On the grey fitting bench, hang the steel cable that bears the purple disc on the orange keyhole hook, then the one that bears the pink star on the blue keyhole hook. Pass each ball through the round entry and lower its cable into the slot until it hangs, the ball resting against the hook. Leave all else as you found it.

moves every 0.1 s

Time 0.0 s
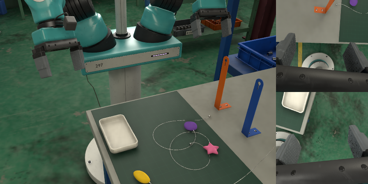C534 R450587401523587456437479425094 L559584454511581442404493473094

hold
R506501500500499500500
R515503499501498499500
R525506498504503494500
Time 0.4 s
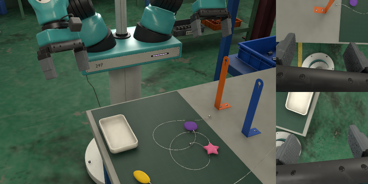C534 R453588401524587457438480424094 L559584454511581442404493473094

R533509497509511487500
R534509497512517483500
R528506498512520482500
R523504498512523481500
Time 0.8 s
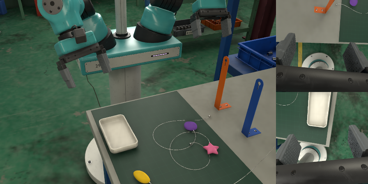C534 R468592400537586464418512443094 L559584454511581442404493473094

R519504499513523481494
R517504499513524482500
R516504498512524483495
R516504498512524483500
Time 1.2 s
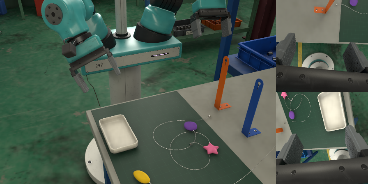C534 R476593399548580465412544481083 L559584454511581442404493473094

R516503499512524483495
R516503499512524483500
R516503498512524484494
R516504498512525484500
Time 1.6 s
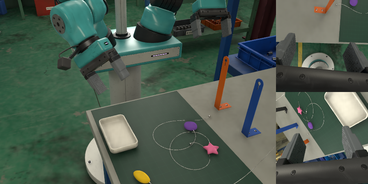C534 R482595398554575460425563517072 L559584454511581442404493473094

R516504498512525484493
R515504498512525484500
R515504498512525484493
R515504498512526485500
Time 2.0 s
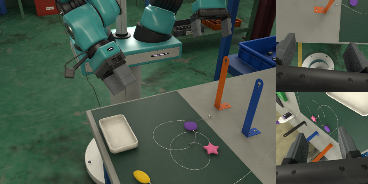C534 R489596397555568452457572554058 L559584454511581442404493473094

R515504499511526485494
R515505499511526485500
R514504498511526485493
R514505498511527486500
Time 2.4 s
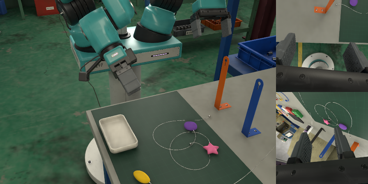C534 R496598396549565442500566575045 L559584454511581442404493473094

R514505499511527486493
R514505499510527486500
R514505499510527486495
R514506499510527486500
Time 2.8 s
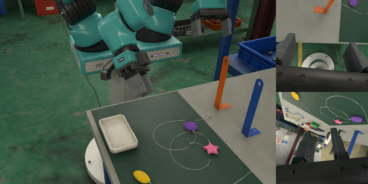C534 R503601396536565433551546573034 L559584454511581442404493473094

R513505499510528486495
R512505500510527487500
R513505500509527487495
R512506500509528487500
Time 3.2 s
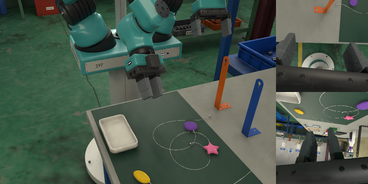C534 R508603396520569431585523548023 L559584454511581442404493473094

R512506501510528487500
R512506501510528487500
R512506501510528488496
R512507502510528488500
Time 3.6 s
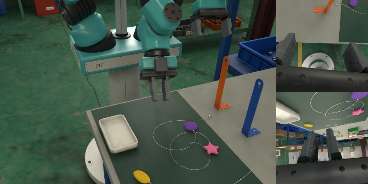C534 R513606396507576435599503513019 L559584454511581442404493473094

R512507502510528488500
R512507502511527489500
R512506502511528489500
R512507503512528489500
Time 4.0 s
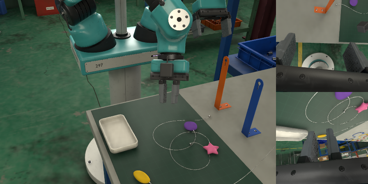C534 R519609397494586450592485464019 L559584454511581442404493473094

R512507504512528489500
R513507504512527489500
R514507504513527490500
R514508504514527491500
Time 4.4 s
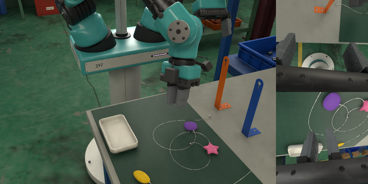C534 R525612399492595471565483426019 L559584454511581442404493473094

R517509505515527491500
R522512506516526491500
R529515508517525491500
R532519508513518494500
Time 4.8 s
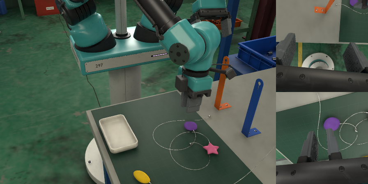C534 R534616402497600494533495406019 L559584454511581442404493473094

R531522508506508497500
R525520507502502499500
R516515505
R508509502
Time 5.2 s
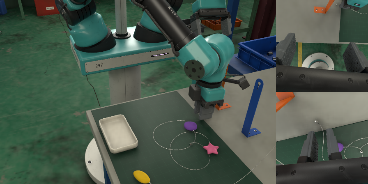C534 R546625404499600500526501403019 L559584454511581442404493473094

R503504501
hold
hold
hold
R499501499
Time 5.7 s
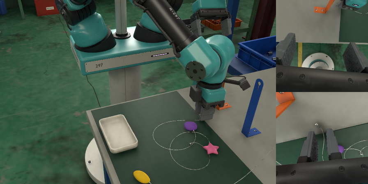C534 R546626404499600500526500404019 L559584454511581442404493473094

R497502499500499500500
R496504499
R497504499
R497504499
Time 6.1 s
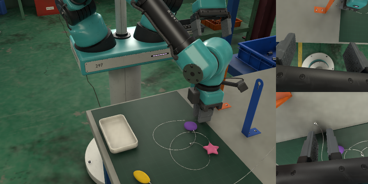C534 R545627404500600500527500404019 L559584454511581442404493473094

R497504499500499500500
R497504499
R499505499
R500505499
R500500500
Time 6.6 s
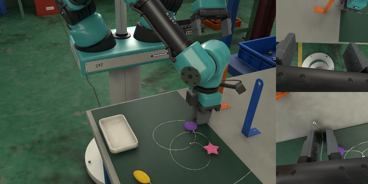C534 R544629404500600500528500404019 L559584454511581442404493473094

hold
hold
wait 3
R500500500500500500480
hold
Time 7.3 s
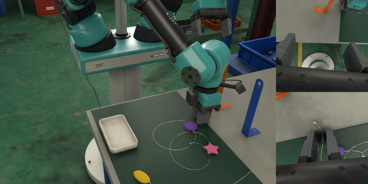C534 R544629404500600500528500404014 L559584454511581442404493473094

R500501500
hold
R500501500
hold
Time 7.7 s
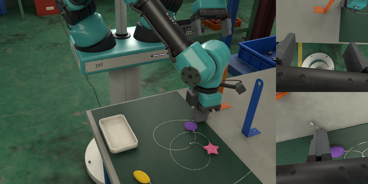C534 R544629404500600500528500404000 L559584454511581442404493473094

hold
hold
hold
hold
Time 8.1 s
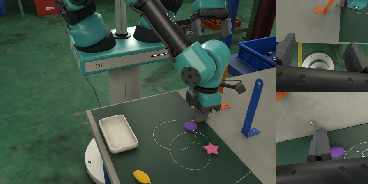C534 R544629404500600500528500404000 L559584454511581442404493473094

R499493499
R498484498499501499500
R496473496495503495500
R493466494492504492500
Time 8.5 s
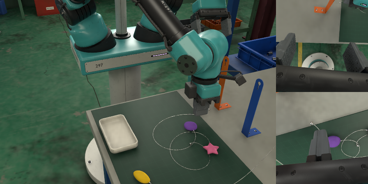C534 R542620402504600495525494403000 L559584454511581442404493473094

R490463496490505491500
R489463498489507490500
R490461503490507490500
R493461510492507492500
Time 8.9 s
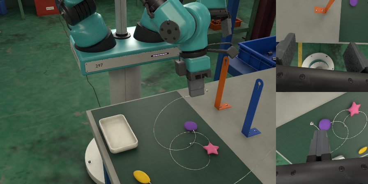C534 R538603403517596478513476404000 L559584454511581442404493473094

R502463519495508497500
R511467525498509502500
R518475524499507503500
R522482518500504503500
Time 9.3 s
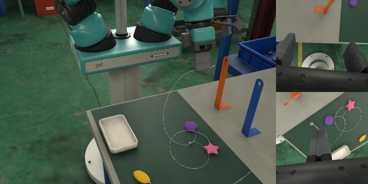C534 R543590412514595473503472404000 L559584454511581442404493473094

R519490511
R514494507
R507497502
hold
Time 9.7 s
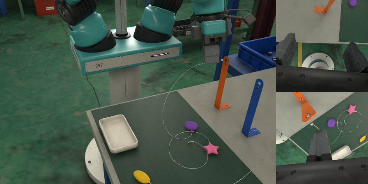C534 R548587415512596473502473404000 L559584454511581442404493473094

hold
hold
hold
hold
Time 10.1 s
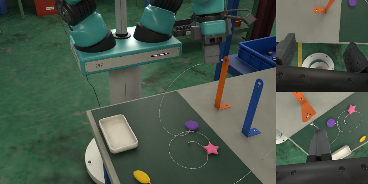C534 R548587415512596473502473404000 L559584454511581442404493473094

hold
hold
hold
R500500500499500500500
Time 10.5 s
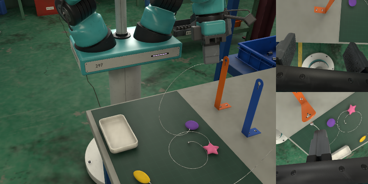C534 R548588415512596473503473404000 L559584454511581442404493473094

hold
R503501500
R506502500
R507501501
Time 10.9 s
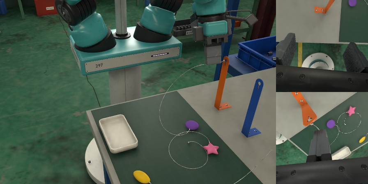C534 R550588415512595472503472404000 L559584454511581442404493473094

R506500502
R505500503
R504501503
R503503503
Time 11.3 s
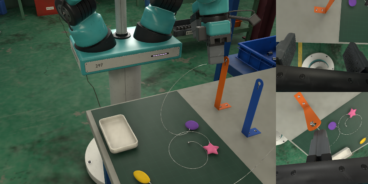C534 R552588416512595472502472404000 L559584454511581442404493473094

R502506502
R501509501
R500509500
R499507499
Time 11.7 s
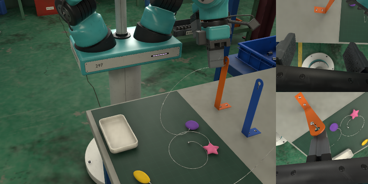C534 R552592416512595472503472404000 L559584454511581442404493473094

R499505499
R499503498
hold
R499501499
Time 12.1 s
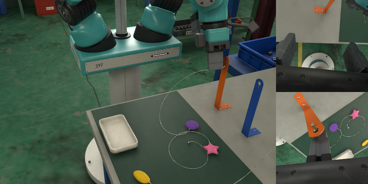C534 R552593416512595472503472404000 L559584454511581442404493473094

hold
hold
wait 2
R501499501
hold
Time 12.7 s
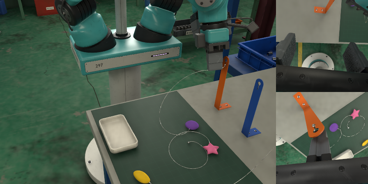C534 R552593416512595472503472404000 L559584454511581442404493473094

R502498501
hold
hold
hold
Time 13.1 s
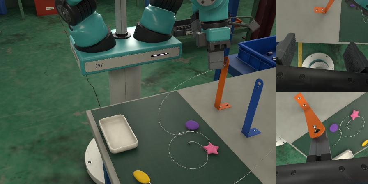C534 R553593416512595472503472404000 L559584454511581442404493473094

hold
hold
hold
R501500500
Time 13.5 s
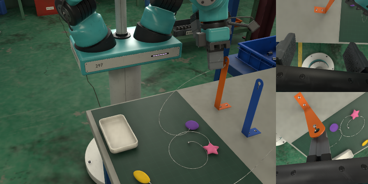C534 R552593416512595472502472404000 L559584454511581442404493473094

hold
hold
R500500500500500500511
hold
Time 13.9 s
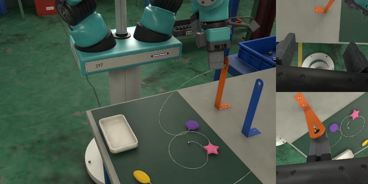C534 R553593416512595472502472404001 L559584454511581442404493473094

hold
hold
R500500500500500500510
R500500500500499500500
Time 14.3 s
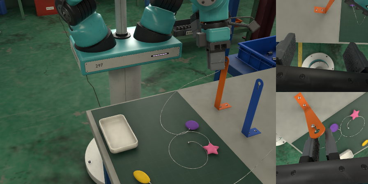C534 R553593416512595472502472404019 L559584454511581442404493473094

hold
R500502499500497501500
R500504498500495501500
R500504498499495501500
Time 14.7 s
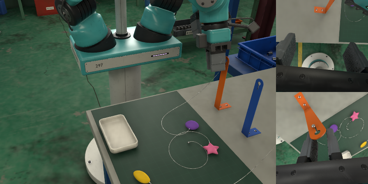C534 R553593416512595473506472404021 L559584454511581442404493473094

R501503498499495502500
R501503498499495502500
hold
R500501500500499500500
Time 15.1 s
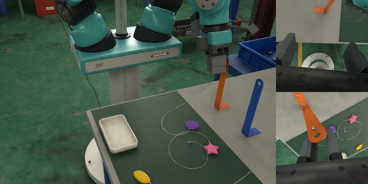C534 R553595415512595472514471405021 L559584454511581442404493473094

hold
hold
R497497500
R492494499
R484489498
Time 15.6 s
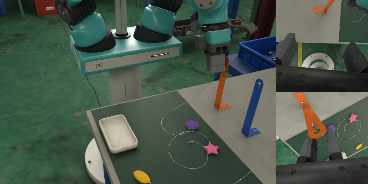C534 R551594415512595472514471405021 L559584454511581442404493473094

R477487497500500500505 L499500499
R467490495500501500500 L496499492499501500500
R458494493501503501509 L492498482498504499500
R453495492501504501500 L485493469495511497500
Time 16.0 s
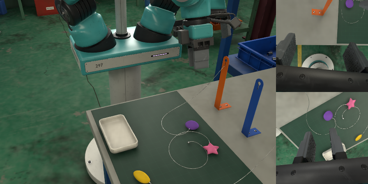C534 R537589413511596473512471405031 L557584450509580441403493476094

R452496493500504500504 L481489461491518494495
R450497492500503500500 L481487460488524492500
R450497492501503500505 L482487463488527491487
R452497493501504501500 L484488467489528490500
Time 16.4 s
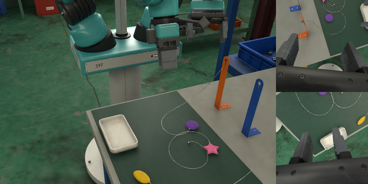C534 R518588410510596472508471405039 L550580435498571429400501504085

R451497492501504501505 L485490469490529489481
R455497493500503500500 L488493472491527489500
R459498493500503500500 L490495474493524490500
R459498493501503501505 L491498473495524490482
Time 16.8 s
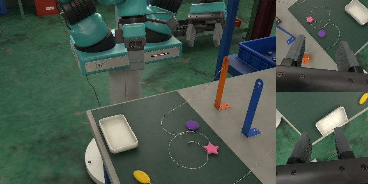C534 R495587407508596472502472404045 L543576420475562426414522547061

R454497492501503501500 L490501470495526488500
R452497493500504500505 L491506469495528486472
R451497493500504500500 L492511470497528485500
R454498493501503501503 L493516471499528484475
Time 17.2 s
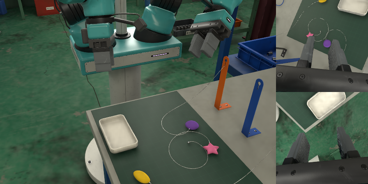C534 R474585404507596473497473404055 L539579407458565436447540575026

R460498493501503501500 L494519474500528483500
R470498495500502500500 L496522476501527482483
R481498497 L497525478502526481500
R490499498500501500500 L498528480504525480500
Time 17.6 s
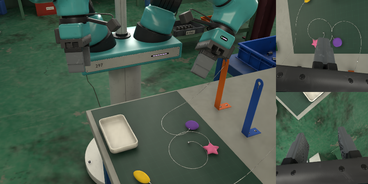C534 R460585402506596473495473404058 L537589396455578457495546589000

L500529482505524480500
L500530484506524479500
L501530487507523478500
L501533488508522477500
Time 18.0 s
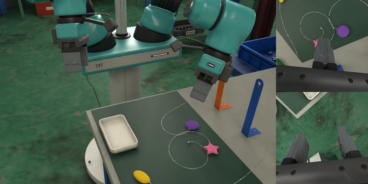C534 R459584402505596473494473404058 L538602389470593480541531586000

L502536488509521477500
L501538488508518480500
L501537490507512486500
L500532493505507491500
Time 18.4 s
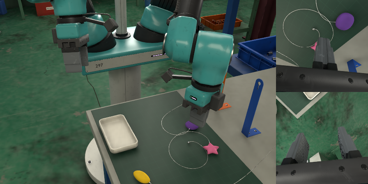C534 R459584402505596473494473404058 L539618384495600497568505573000

L499523496503503495500
L499514498
L500506499500500499500
hold
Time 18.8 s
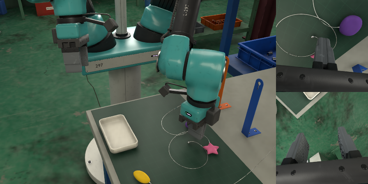C534 R459584402505596473494473404058 L538625383500600500571500571000

hold
hold
L500501500
L502502500
L504503501
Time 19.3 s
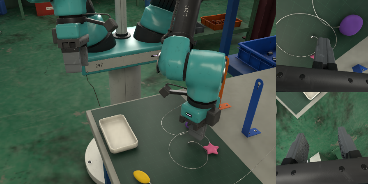C534 R459584402505596473494473404058 L539625383500600500571500571000

L504503501
L503503500
L504503500
L504503500
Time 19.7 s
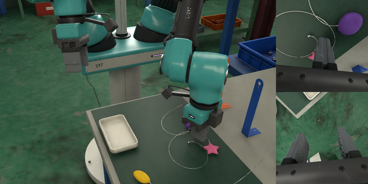C534 R459584402505596473494473404058 L541626383500600500571500571000

L504503500
L503503500
L504503500
L503503500
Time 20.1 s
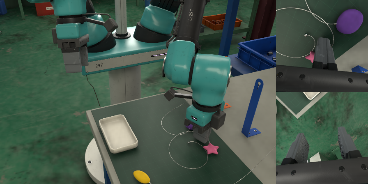C534 R459584402505596473494473404058 L542628383500600500571500571000

L503503500
L503504500
L502505500
L500505500
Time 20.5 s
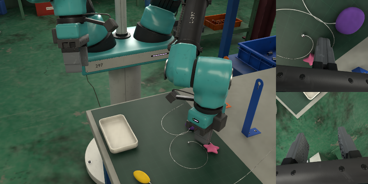C534 R459584402505596473494473404058 L543630383500600500571500571000

L500506500
L500500500
hold
hold
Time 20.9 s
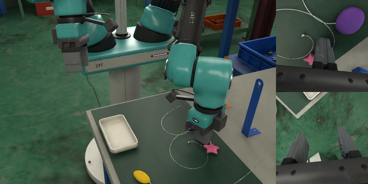C534 R459584402505596473494473404058 L543630383500600500571500571000

hold
hold
hold
L502499498
L505499495
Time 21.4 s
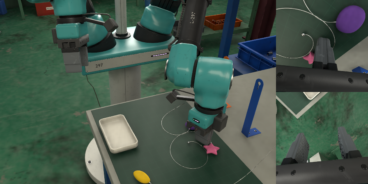C534 R459584402505596473494473404058 L544629383500600500571500571000

L508499491
L509500489
L508500490
L506500493
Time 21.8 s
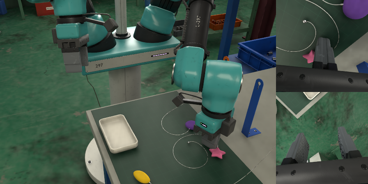C534 R459584402505596473494473404058 L547629378500600500571500571000

L502498497
L498496499500501500512
L492494500500503500500
L487494500500505500519
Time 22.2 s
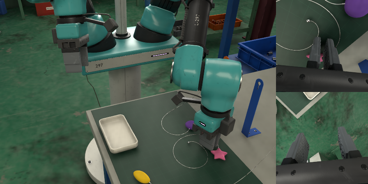C534 R459584402505596473494473404058 L545627378500600500573500569015

L487496500
L490499500
hold
hold
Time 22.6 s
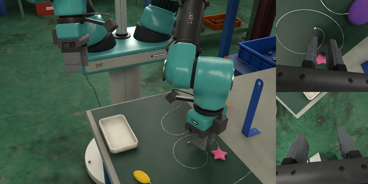C534 R459584402505596473494473404058 L542627378500600500574500567020

L500500500
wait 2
L500501500
L500503501
L499504501500499500500
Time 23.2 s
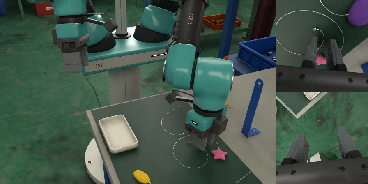C534 R459584402505596473494473404058 L542627378500600500574500568020

L499504500
L499505500
L500505500
L500505500
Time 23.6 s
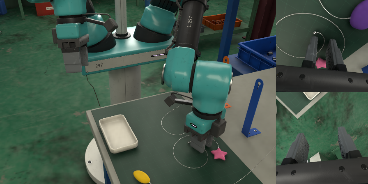C534 R459584402505596473494473404058 L542630378500600500573500568020

L500505500
L500500500
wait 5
L500500500500500500480
hold
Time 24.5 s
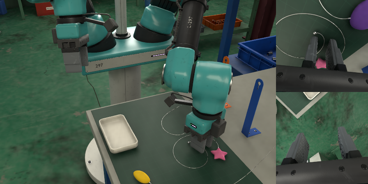C534 R459584402505596473494473404058 L542630378500600500573500568016

L500501500
hold
hold
hold
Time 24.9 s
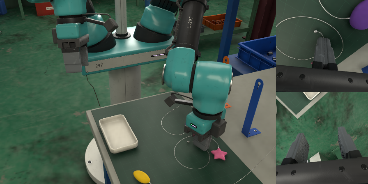C534 R459584402505596473494473404058 L542630378500600500573500568000

hold
hold
L501492499499502500500
L502483499498506500500
L503477499495515499500
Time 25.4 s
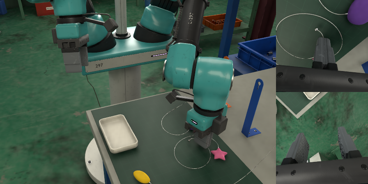C534 R459584402505596473494473404058 L542626378500600499576501565000

L503477499492524498500
L503478500491529497500
L503482500492531496500
L503483500492530495500
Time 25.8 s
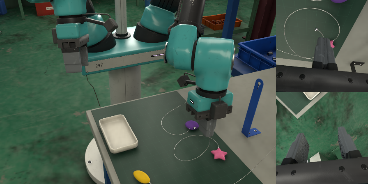C534 R459584402505596473494473404058 L543617378501599486596503527000

L503483500492530494500
L503483501493531493500
L503484501493530492500
L503484501493529491500
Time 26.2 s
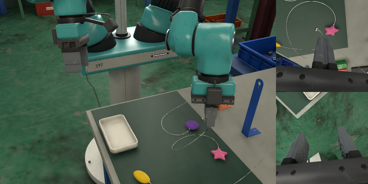C534 R459584402505596473494473404058 L544610378502597476599495487000

L504483502493530490500
L504483503494530489500
L505485503496529489500
L505485504498530489500
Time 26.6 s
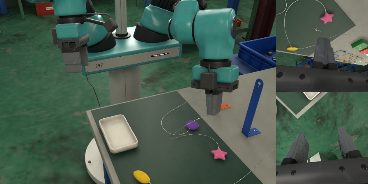C534 R459584402505596473494473404058 L546602379503593465577475441000

L507485505500530488500
L508486505501529487500
L509487505502529487500
L510487506502529487500
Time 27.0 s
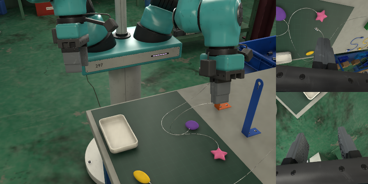C534 R459584402505596473494473404058 L550596381504593464537465414000

L511489506502529487500
L513490507502529487500
L514490507502528487500
L517491508502525488500
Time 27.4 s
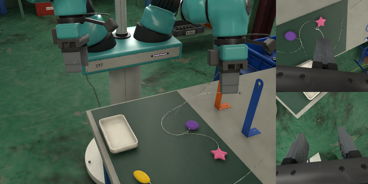C534 R459584402505596473494473404058 L555591384506593464495465407000

L520491509502521491500
L519493508501512495500
L514495506501504498500
L507497503500501499500
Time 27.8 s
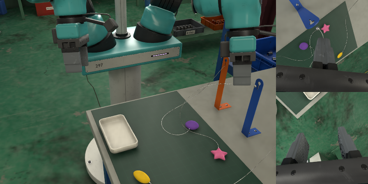C534 R459584402505596473494473404058 L563588388508593465468469411000

hold
L500500500500500500500
hold
hold
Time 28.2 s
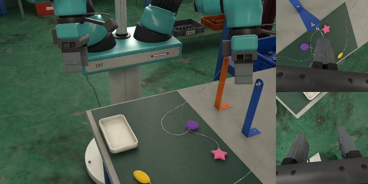C534 R459584402505596473494473404058 L564587388508593465467469411000

L501500501
L502499502
L503499503
L504499503
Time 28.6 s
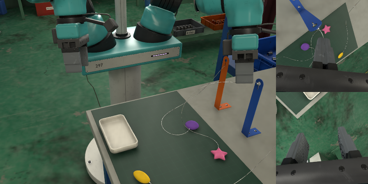C534 R459584402505596473494473404058 L564587389508593465467469411000

L505500502
L505501502
L505502502
L504503502
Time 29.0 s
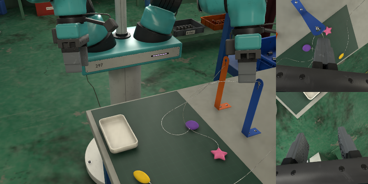C534 R459584402505596473494473404058 L566588390508593464467469411000

L502507502
L501509501
L500509500
L499508499
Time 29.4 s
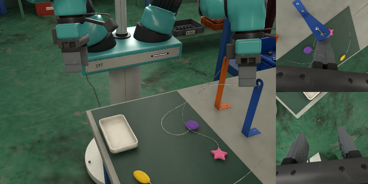C534 R459584402505596473494473404058 L567591390508593465467469411000

L498505499
L498502499
hold
hold
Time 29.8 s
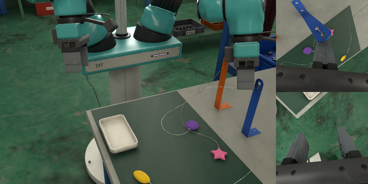C534 R459584402505596473494473404058 L566592390508593465467469411000

hold
hold
hold
hold
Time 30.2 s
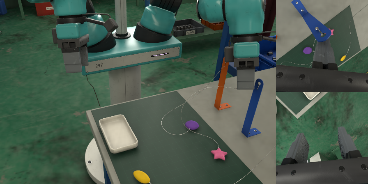C534 R459584402505596473494473404058 L566592390508593465467469411000

hold
L499501500
L499501500500500500510
L499501500500500500509
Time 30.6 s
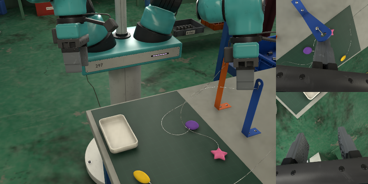C534 R459584402505596473494473404058 L566593390508593465467469411003

L500500500
hold
L500499500500500500508
L498498500
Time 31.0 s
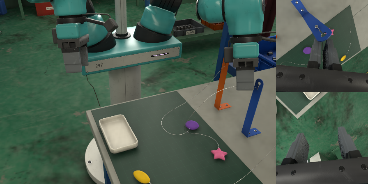C534 R459584402505596473494473404058 L566593390508593465467469411013

L496496500500500499511
L496492502501500498500
L497490503501500498500
L498491502
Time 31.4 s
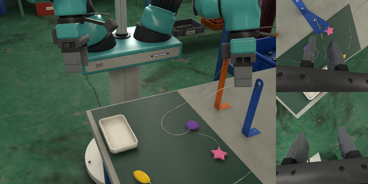C534 R459584402505596473494473404058 L564589390510593465467470411024

L499494502501500499500
hold
hold
hold
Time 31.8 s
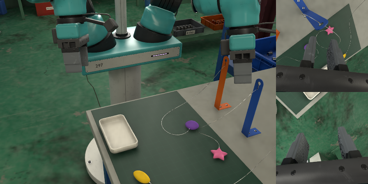C534 R459584402505596473494473404058 L564588391511593466466471410024

hold
hold
hold
hold
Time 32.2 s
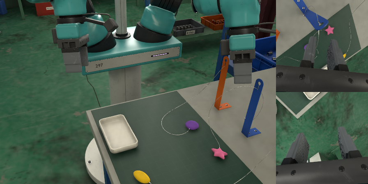C534 R459584402505596473494473404058 L564588391511593466466471410024

hold
hold
hold
hold
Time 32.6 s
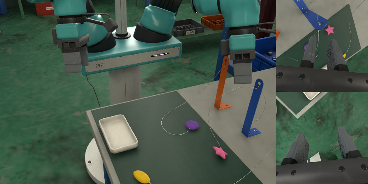C534 R459584402505596473494473404058 L564588391511593466466471410024

hold
hold
hold
hold
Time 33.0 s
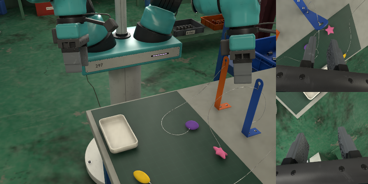C534 R459584402505596473494473404058 L564588391511593466466471410024

hold
hold
hold
hold
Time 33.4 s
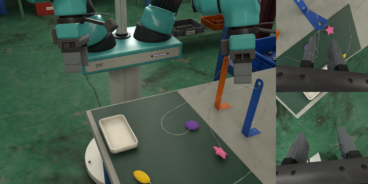C534 R459584402505596473494473404058 L564588391511593466466471410024

R508501497 L500496502
R518503493500501500500 L501492505
R529506488500504499500 L505489508
R539509485500509497500 L507487510
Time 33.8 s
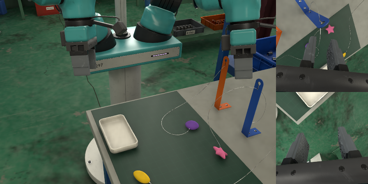C534 R467586399505596473491474404058 L565585393511593466466471410024

R544511483501515494500 L511488512500500501500
R545513482501521492500 L514492512501500502500
R546514482501524490500 L515494511501501502500
R547514481501526489497 L513495509
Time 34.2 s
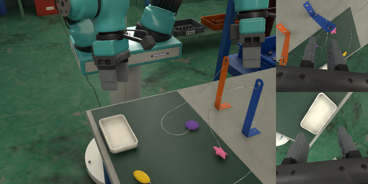C534 R487591391508596473461478411058 L571581398509594467466471410024

R546514481502527488500 L508497506500500501500
R546514482502526488497 L504499504
R546515482502526488500 L502499502
R545515482503526489500
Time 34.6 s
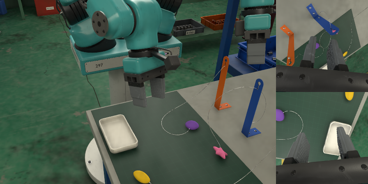C534 R507598382514595471425491434055 L573580400508594467467471410024

R545517483507526492500
R544518484510527495500
R543519485512527498500
R543521486514526500500
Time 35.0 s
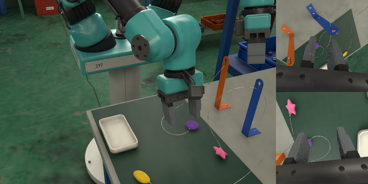C534 R524604375512597478406504465055 L573580400508594467467471410024

R541523486514523503500
R539524487512519505500
R533525491509513505500
R526524494506507503500
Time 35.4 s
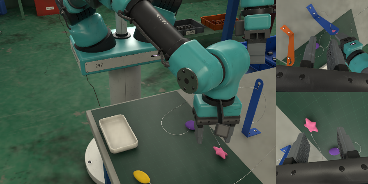C534 R543616369502600497400502500055 L573580400508594467467471410024

R517520496503502502500
R509514498
R504507499
R501503500
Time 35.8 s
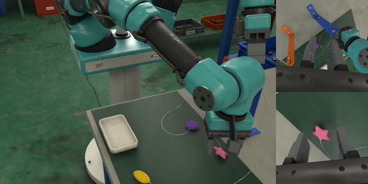C534 R549623368500600500400500502055 L573580400508594467467471410024

hold
hold
hold
R500502500
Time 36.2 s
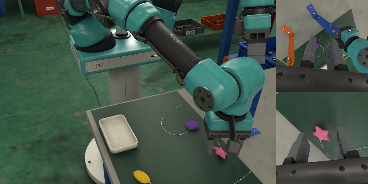C534 R549623368500600500400500501055 L573580400508594467467471410024

R501503500
R501504501
R501504501
R501505501
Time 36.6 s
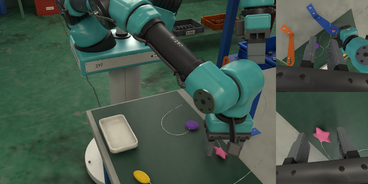C534 R549625368500600500400500501055 L573580400508594467467471410024

R501505501
R501504501
R501504500
R500505500
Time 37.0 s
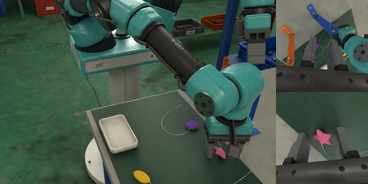C534 R549626369500600500400500501055 L573580400508594467467471410024

R500506500
R500506500
R500505500
R500505500
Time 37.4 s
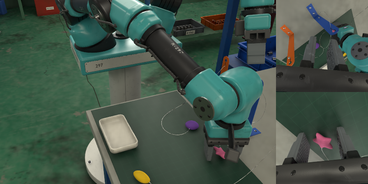C534 R549629368500600500400500501054 L573580400508594467467471410024

R500506501
R500500500
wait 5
R500500500500500500474
hold
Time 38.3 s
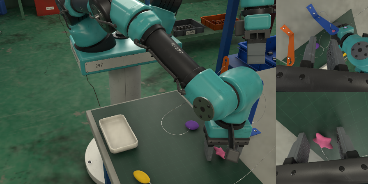C534 R549629369500600500400500501049 L573580400508594467467471410024

R500501500
hold
hold
hold
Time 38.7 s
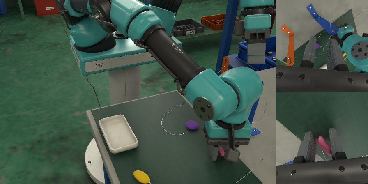C534 R549629369500600500400500501029 L573580400508594467467471410024

hold
hold
hold
hold
R500501500500500500471
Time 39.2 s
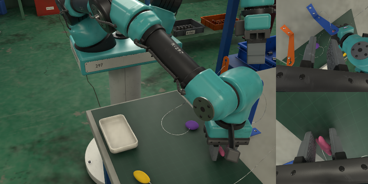C534 R549629369500600500400500501028 L573580400508594467467471410024

hold
hold
hold
hold
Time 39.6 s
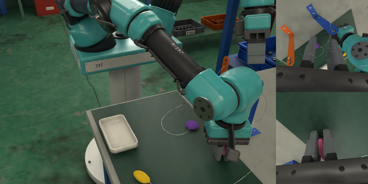C534 R550629369500600500400500501009 L573580400508594467467471410024

hold
R499499500
R497496500
R493491499
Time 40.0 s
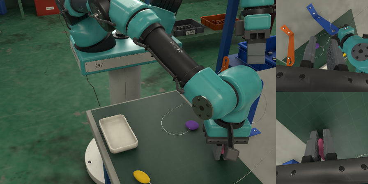C534 R548627369500600500400500501009 L573580400508594467467471410024

R488487499499501500500
R481486497498501499500
R472490496497501498500
R465495495496502498500
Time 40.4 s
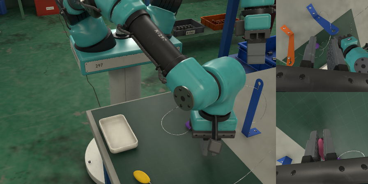C534 R538623367502600496400502503009 L573580400508594467467471410024

R462498495495503498500
R462498494494503498500
R461498494494502498500
R461498495495502499500
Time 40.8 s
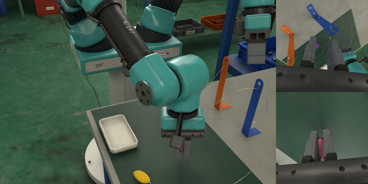C534 R521622365504599487400505507009 L573580400508594467467471410024

R461499494495502499500
R462499494494502498500
R463499495494502498500
R465498495496502498500
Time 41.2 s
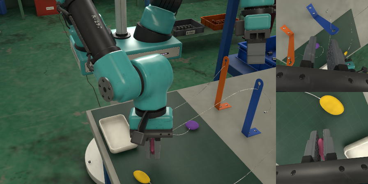C534 R504622363506597478401509509009 L573580400508594467467471410024

R469499495497502499500
R474500495497502500500
R478501496498501500500
R482500496
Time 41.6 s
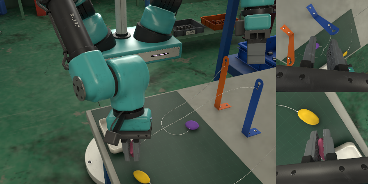C534 R493622361507597475401510511009 L573580400508594467467471410024

R484500496
R485501497
R485502497
R485501497
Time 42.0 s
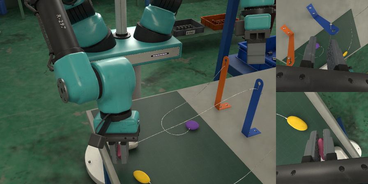C534 R486622360507597475401510511009 L573580400508594467467471410024

R487500497
R490500498
R494501498
R497500499
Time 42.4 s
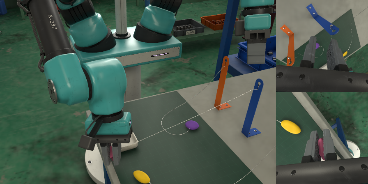C534 R483622359507597475401510511009 L573580400508594467467471410024

hold
hold
hold
hold
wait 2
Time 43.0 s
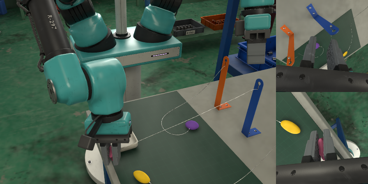C534 R482622359507597475401510511009 L573580400508594467467471410024

R500502500
R499503499
R499505499
R500506500
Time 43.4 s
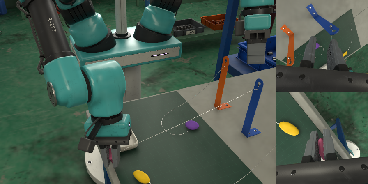C534 R482624359507597475401510511009 L573580400508594467467471410024

R500507500501503499500
R500506500502507499500
R501505502503511500500
R502503503505514500500
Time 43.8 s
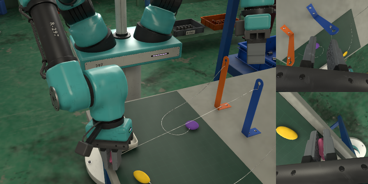C534 R483626359504597478403510524009 L573580400508594467467471410024

R503502503506516499500
R503501503506516499500
R502501504505516500500
R502502504505517500500
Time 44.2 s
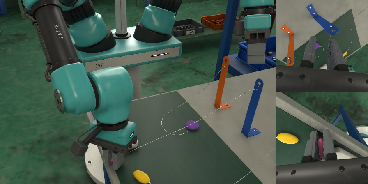C534 R484627361501599485413508548009 L573580400508594467467471410024

R503502503506517499500
R503502503506517499500
R502502504505516499500
R503501503505516499500
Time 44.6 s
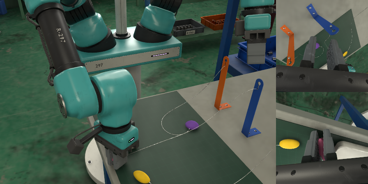C534 R485628362500600494428504569009 L573580400508594467467471410024

R502501503505515500500
R502502503504512500500
R502501502503508500500
R501500501502505500500
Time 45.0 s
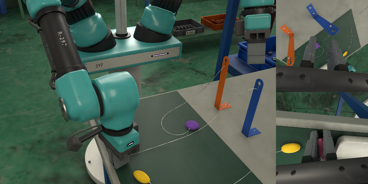C534 R486628363500600499440500580009 L573580400508594467467471410024

hold
hold
hold
R500501499500500500510
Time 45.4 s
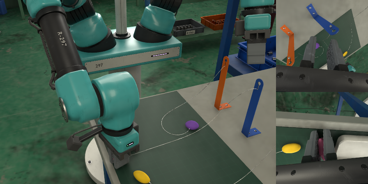C534 R486628363500600500441500581010 L573580400508594467467471410024

R501501499500500500516
R502500498
R502499497500500500509
R502499497
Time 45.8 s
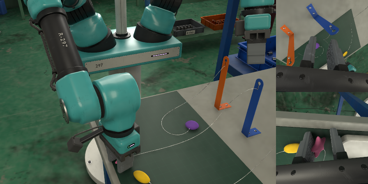C534 R486628362500600500441500581032 L573580400508594467467471410024

R502497498
R501495499
R500492499
R500490500
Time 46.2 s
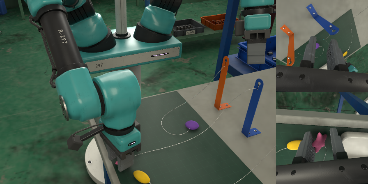C534 R487625362500600500441500581032 L573580400508594467467471410024

R500487500
R500485500499500499500
R500484501496500498500
R500482502492500498500
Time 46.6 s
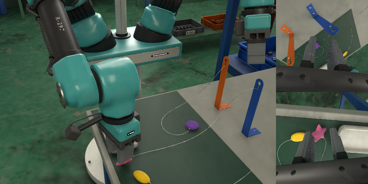C534 R487619362501600495441505581032 L573580400508594467467471410024

R499480502490500497500
R499484502491500497500
R499490501494500498500
R500496500497500499500
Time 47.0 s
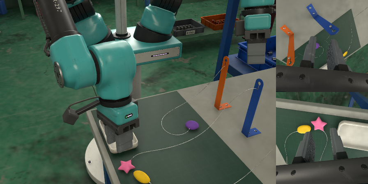C534 R487613363505599484442516580032 L573580400508594467467471410024

hold
R500500500
hold
R500499501
R499498502 L499500500500497501500
R497496505499499500505 L497500501500494502500
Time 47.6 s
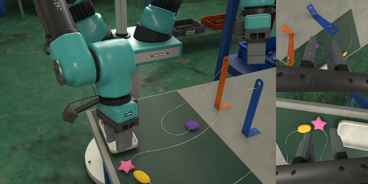C534 R486612363505598483442516580032 L573580400508594467469471410024

R495492510498499500500 L493499502499489504500
R492488514498499499511 L490498503499484506500
R490485518497498499500 L488499504499479508500
R489483521497498500517 L486499504498476510500
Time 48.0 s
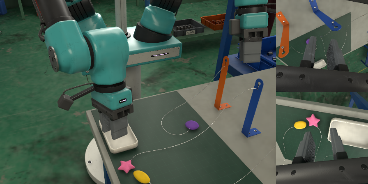C534 R483607369506598480440520578032 L569579401508594467493468406024

R489481522497498500500 L485498504498474510500
R489481522497498500521 L485498504499474510500
R489481522497497500500 L485498505499474510500
R489482521497497500507 L486499505499474510500
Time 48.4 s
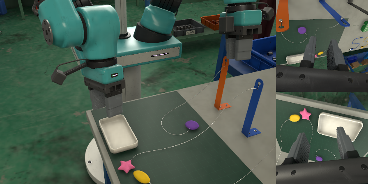C534 R478599379507597475437524574054 L562578403506594468535468412024

R490484519497498499500 L485499504499474510500
R492487516497499499500 L485499504499475510500
R494491511498499500500 L487498504499477509500
R497494506 L490499503499481507500
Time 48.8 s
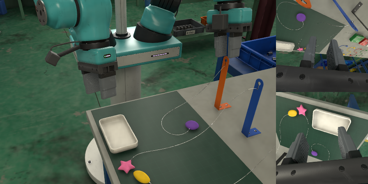C534 R475593386508595471436528572058 L557578405505595468567473430024

R499497503 L493500502499487504500
L495499501499493503500
L498500500500497502500
hold
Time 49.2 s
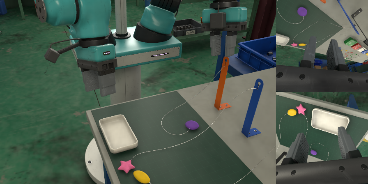C534 R475592387508595471436527572058 L554578405504595468579477444024

hold
hold
hold
hold
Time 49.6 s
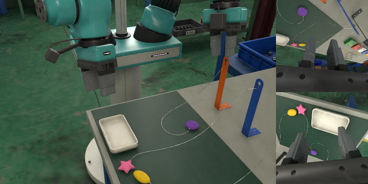C534 R475592387508595471436527572058 L554578405504595468579477444024

hold
hold
hold
hold
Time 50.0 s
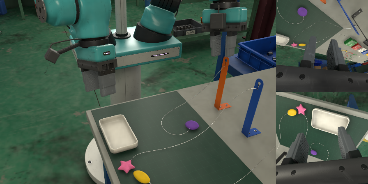C534 R475592387508595471436527572058 L554578405504595468579477444024

done
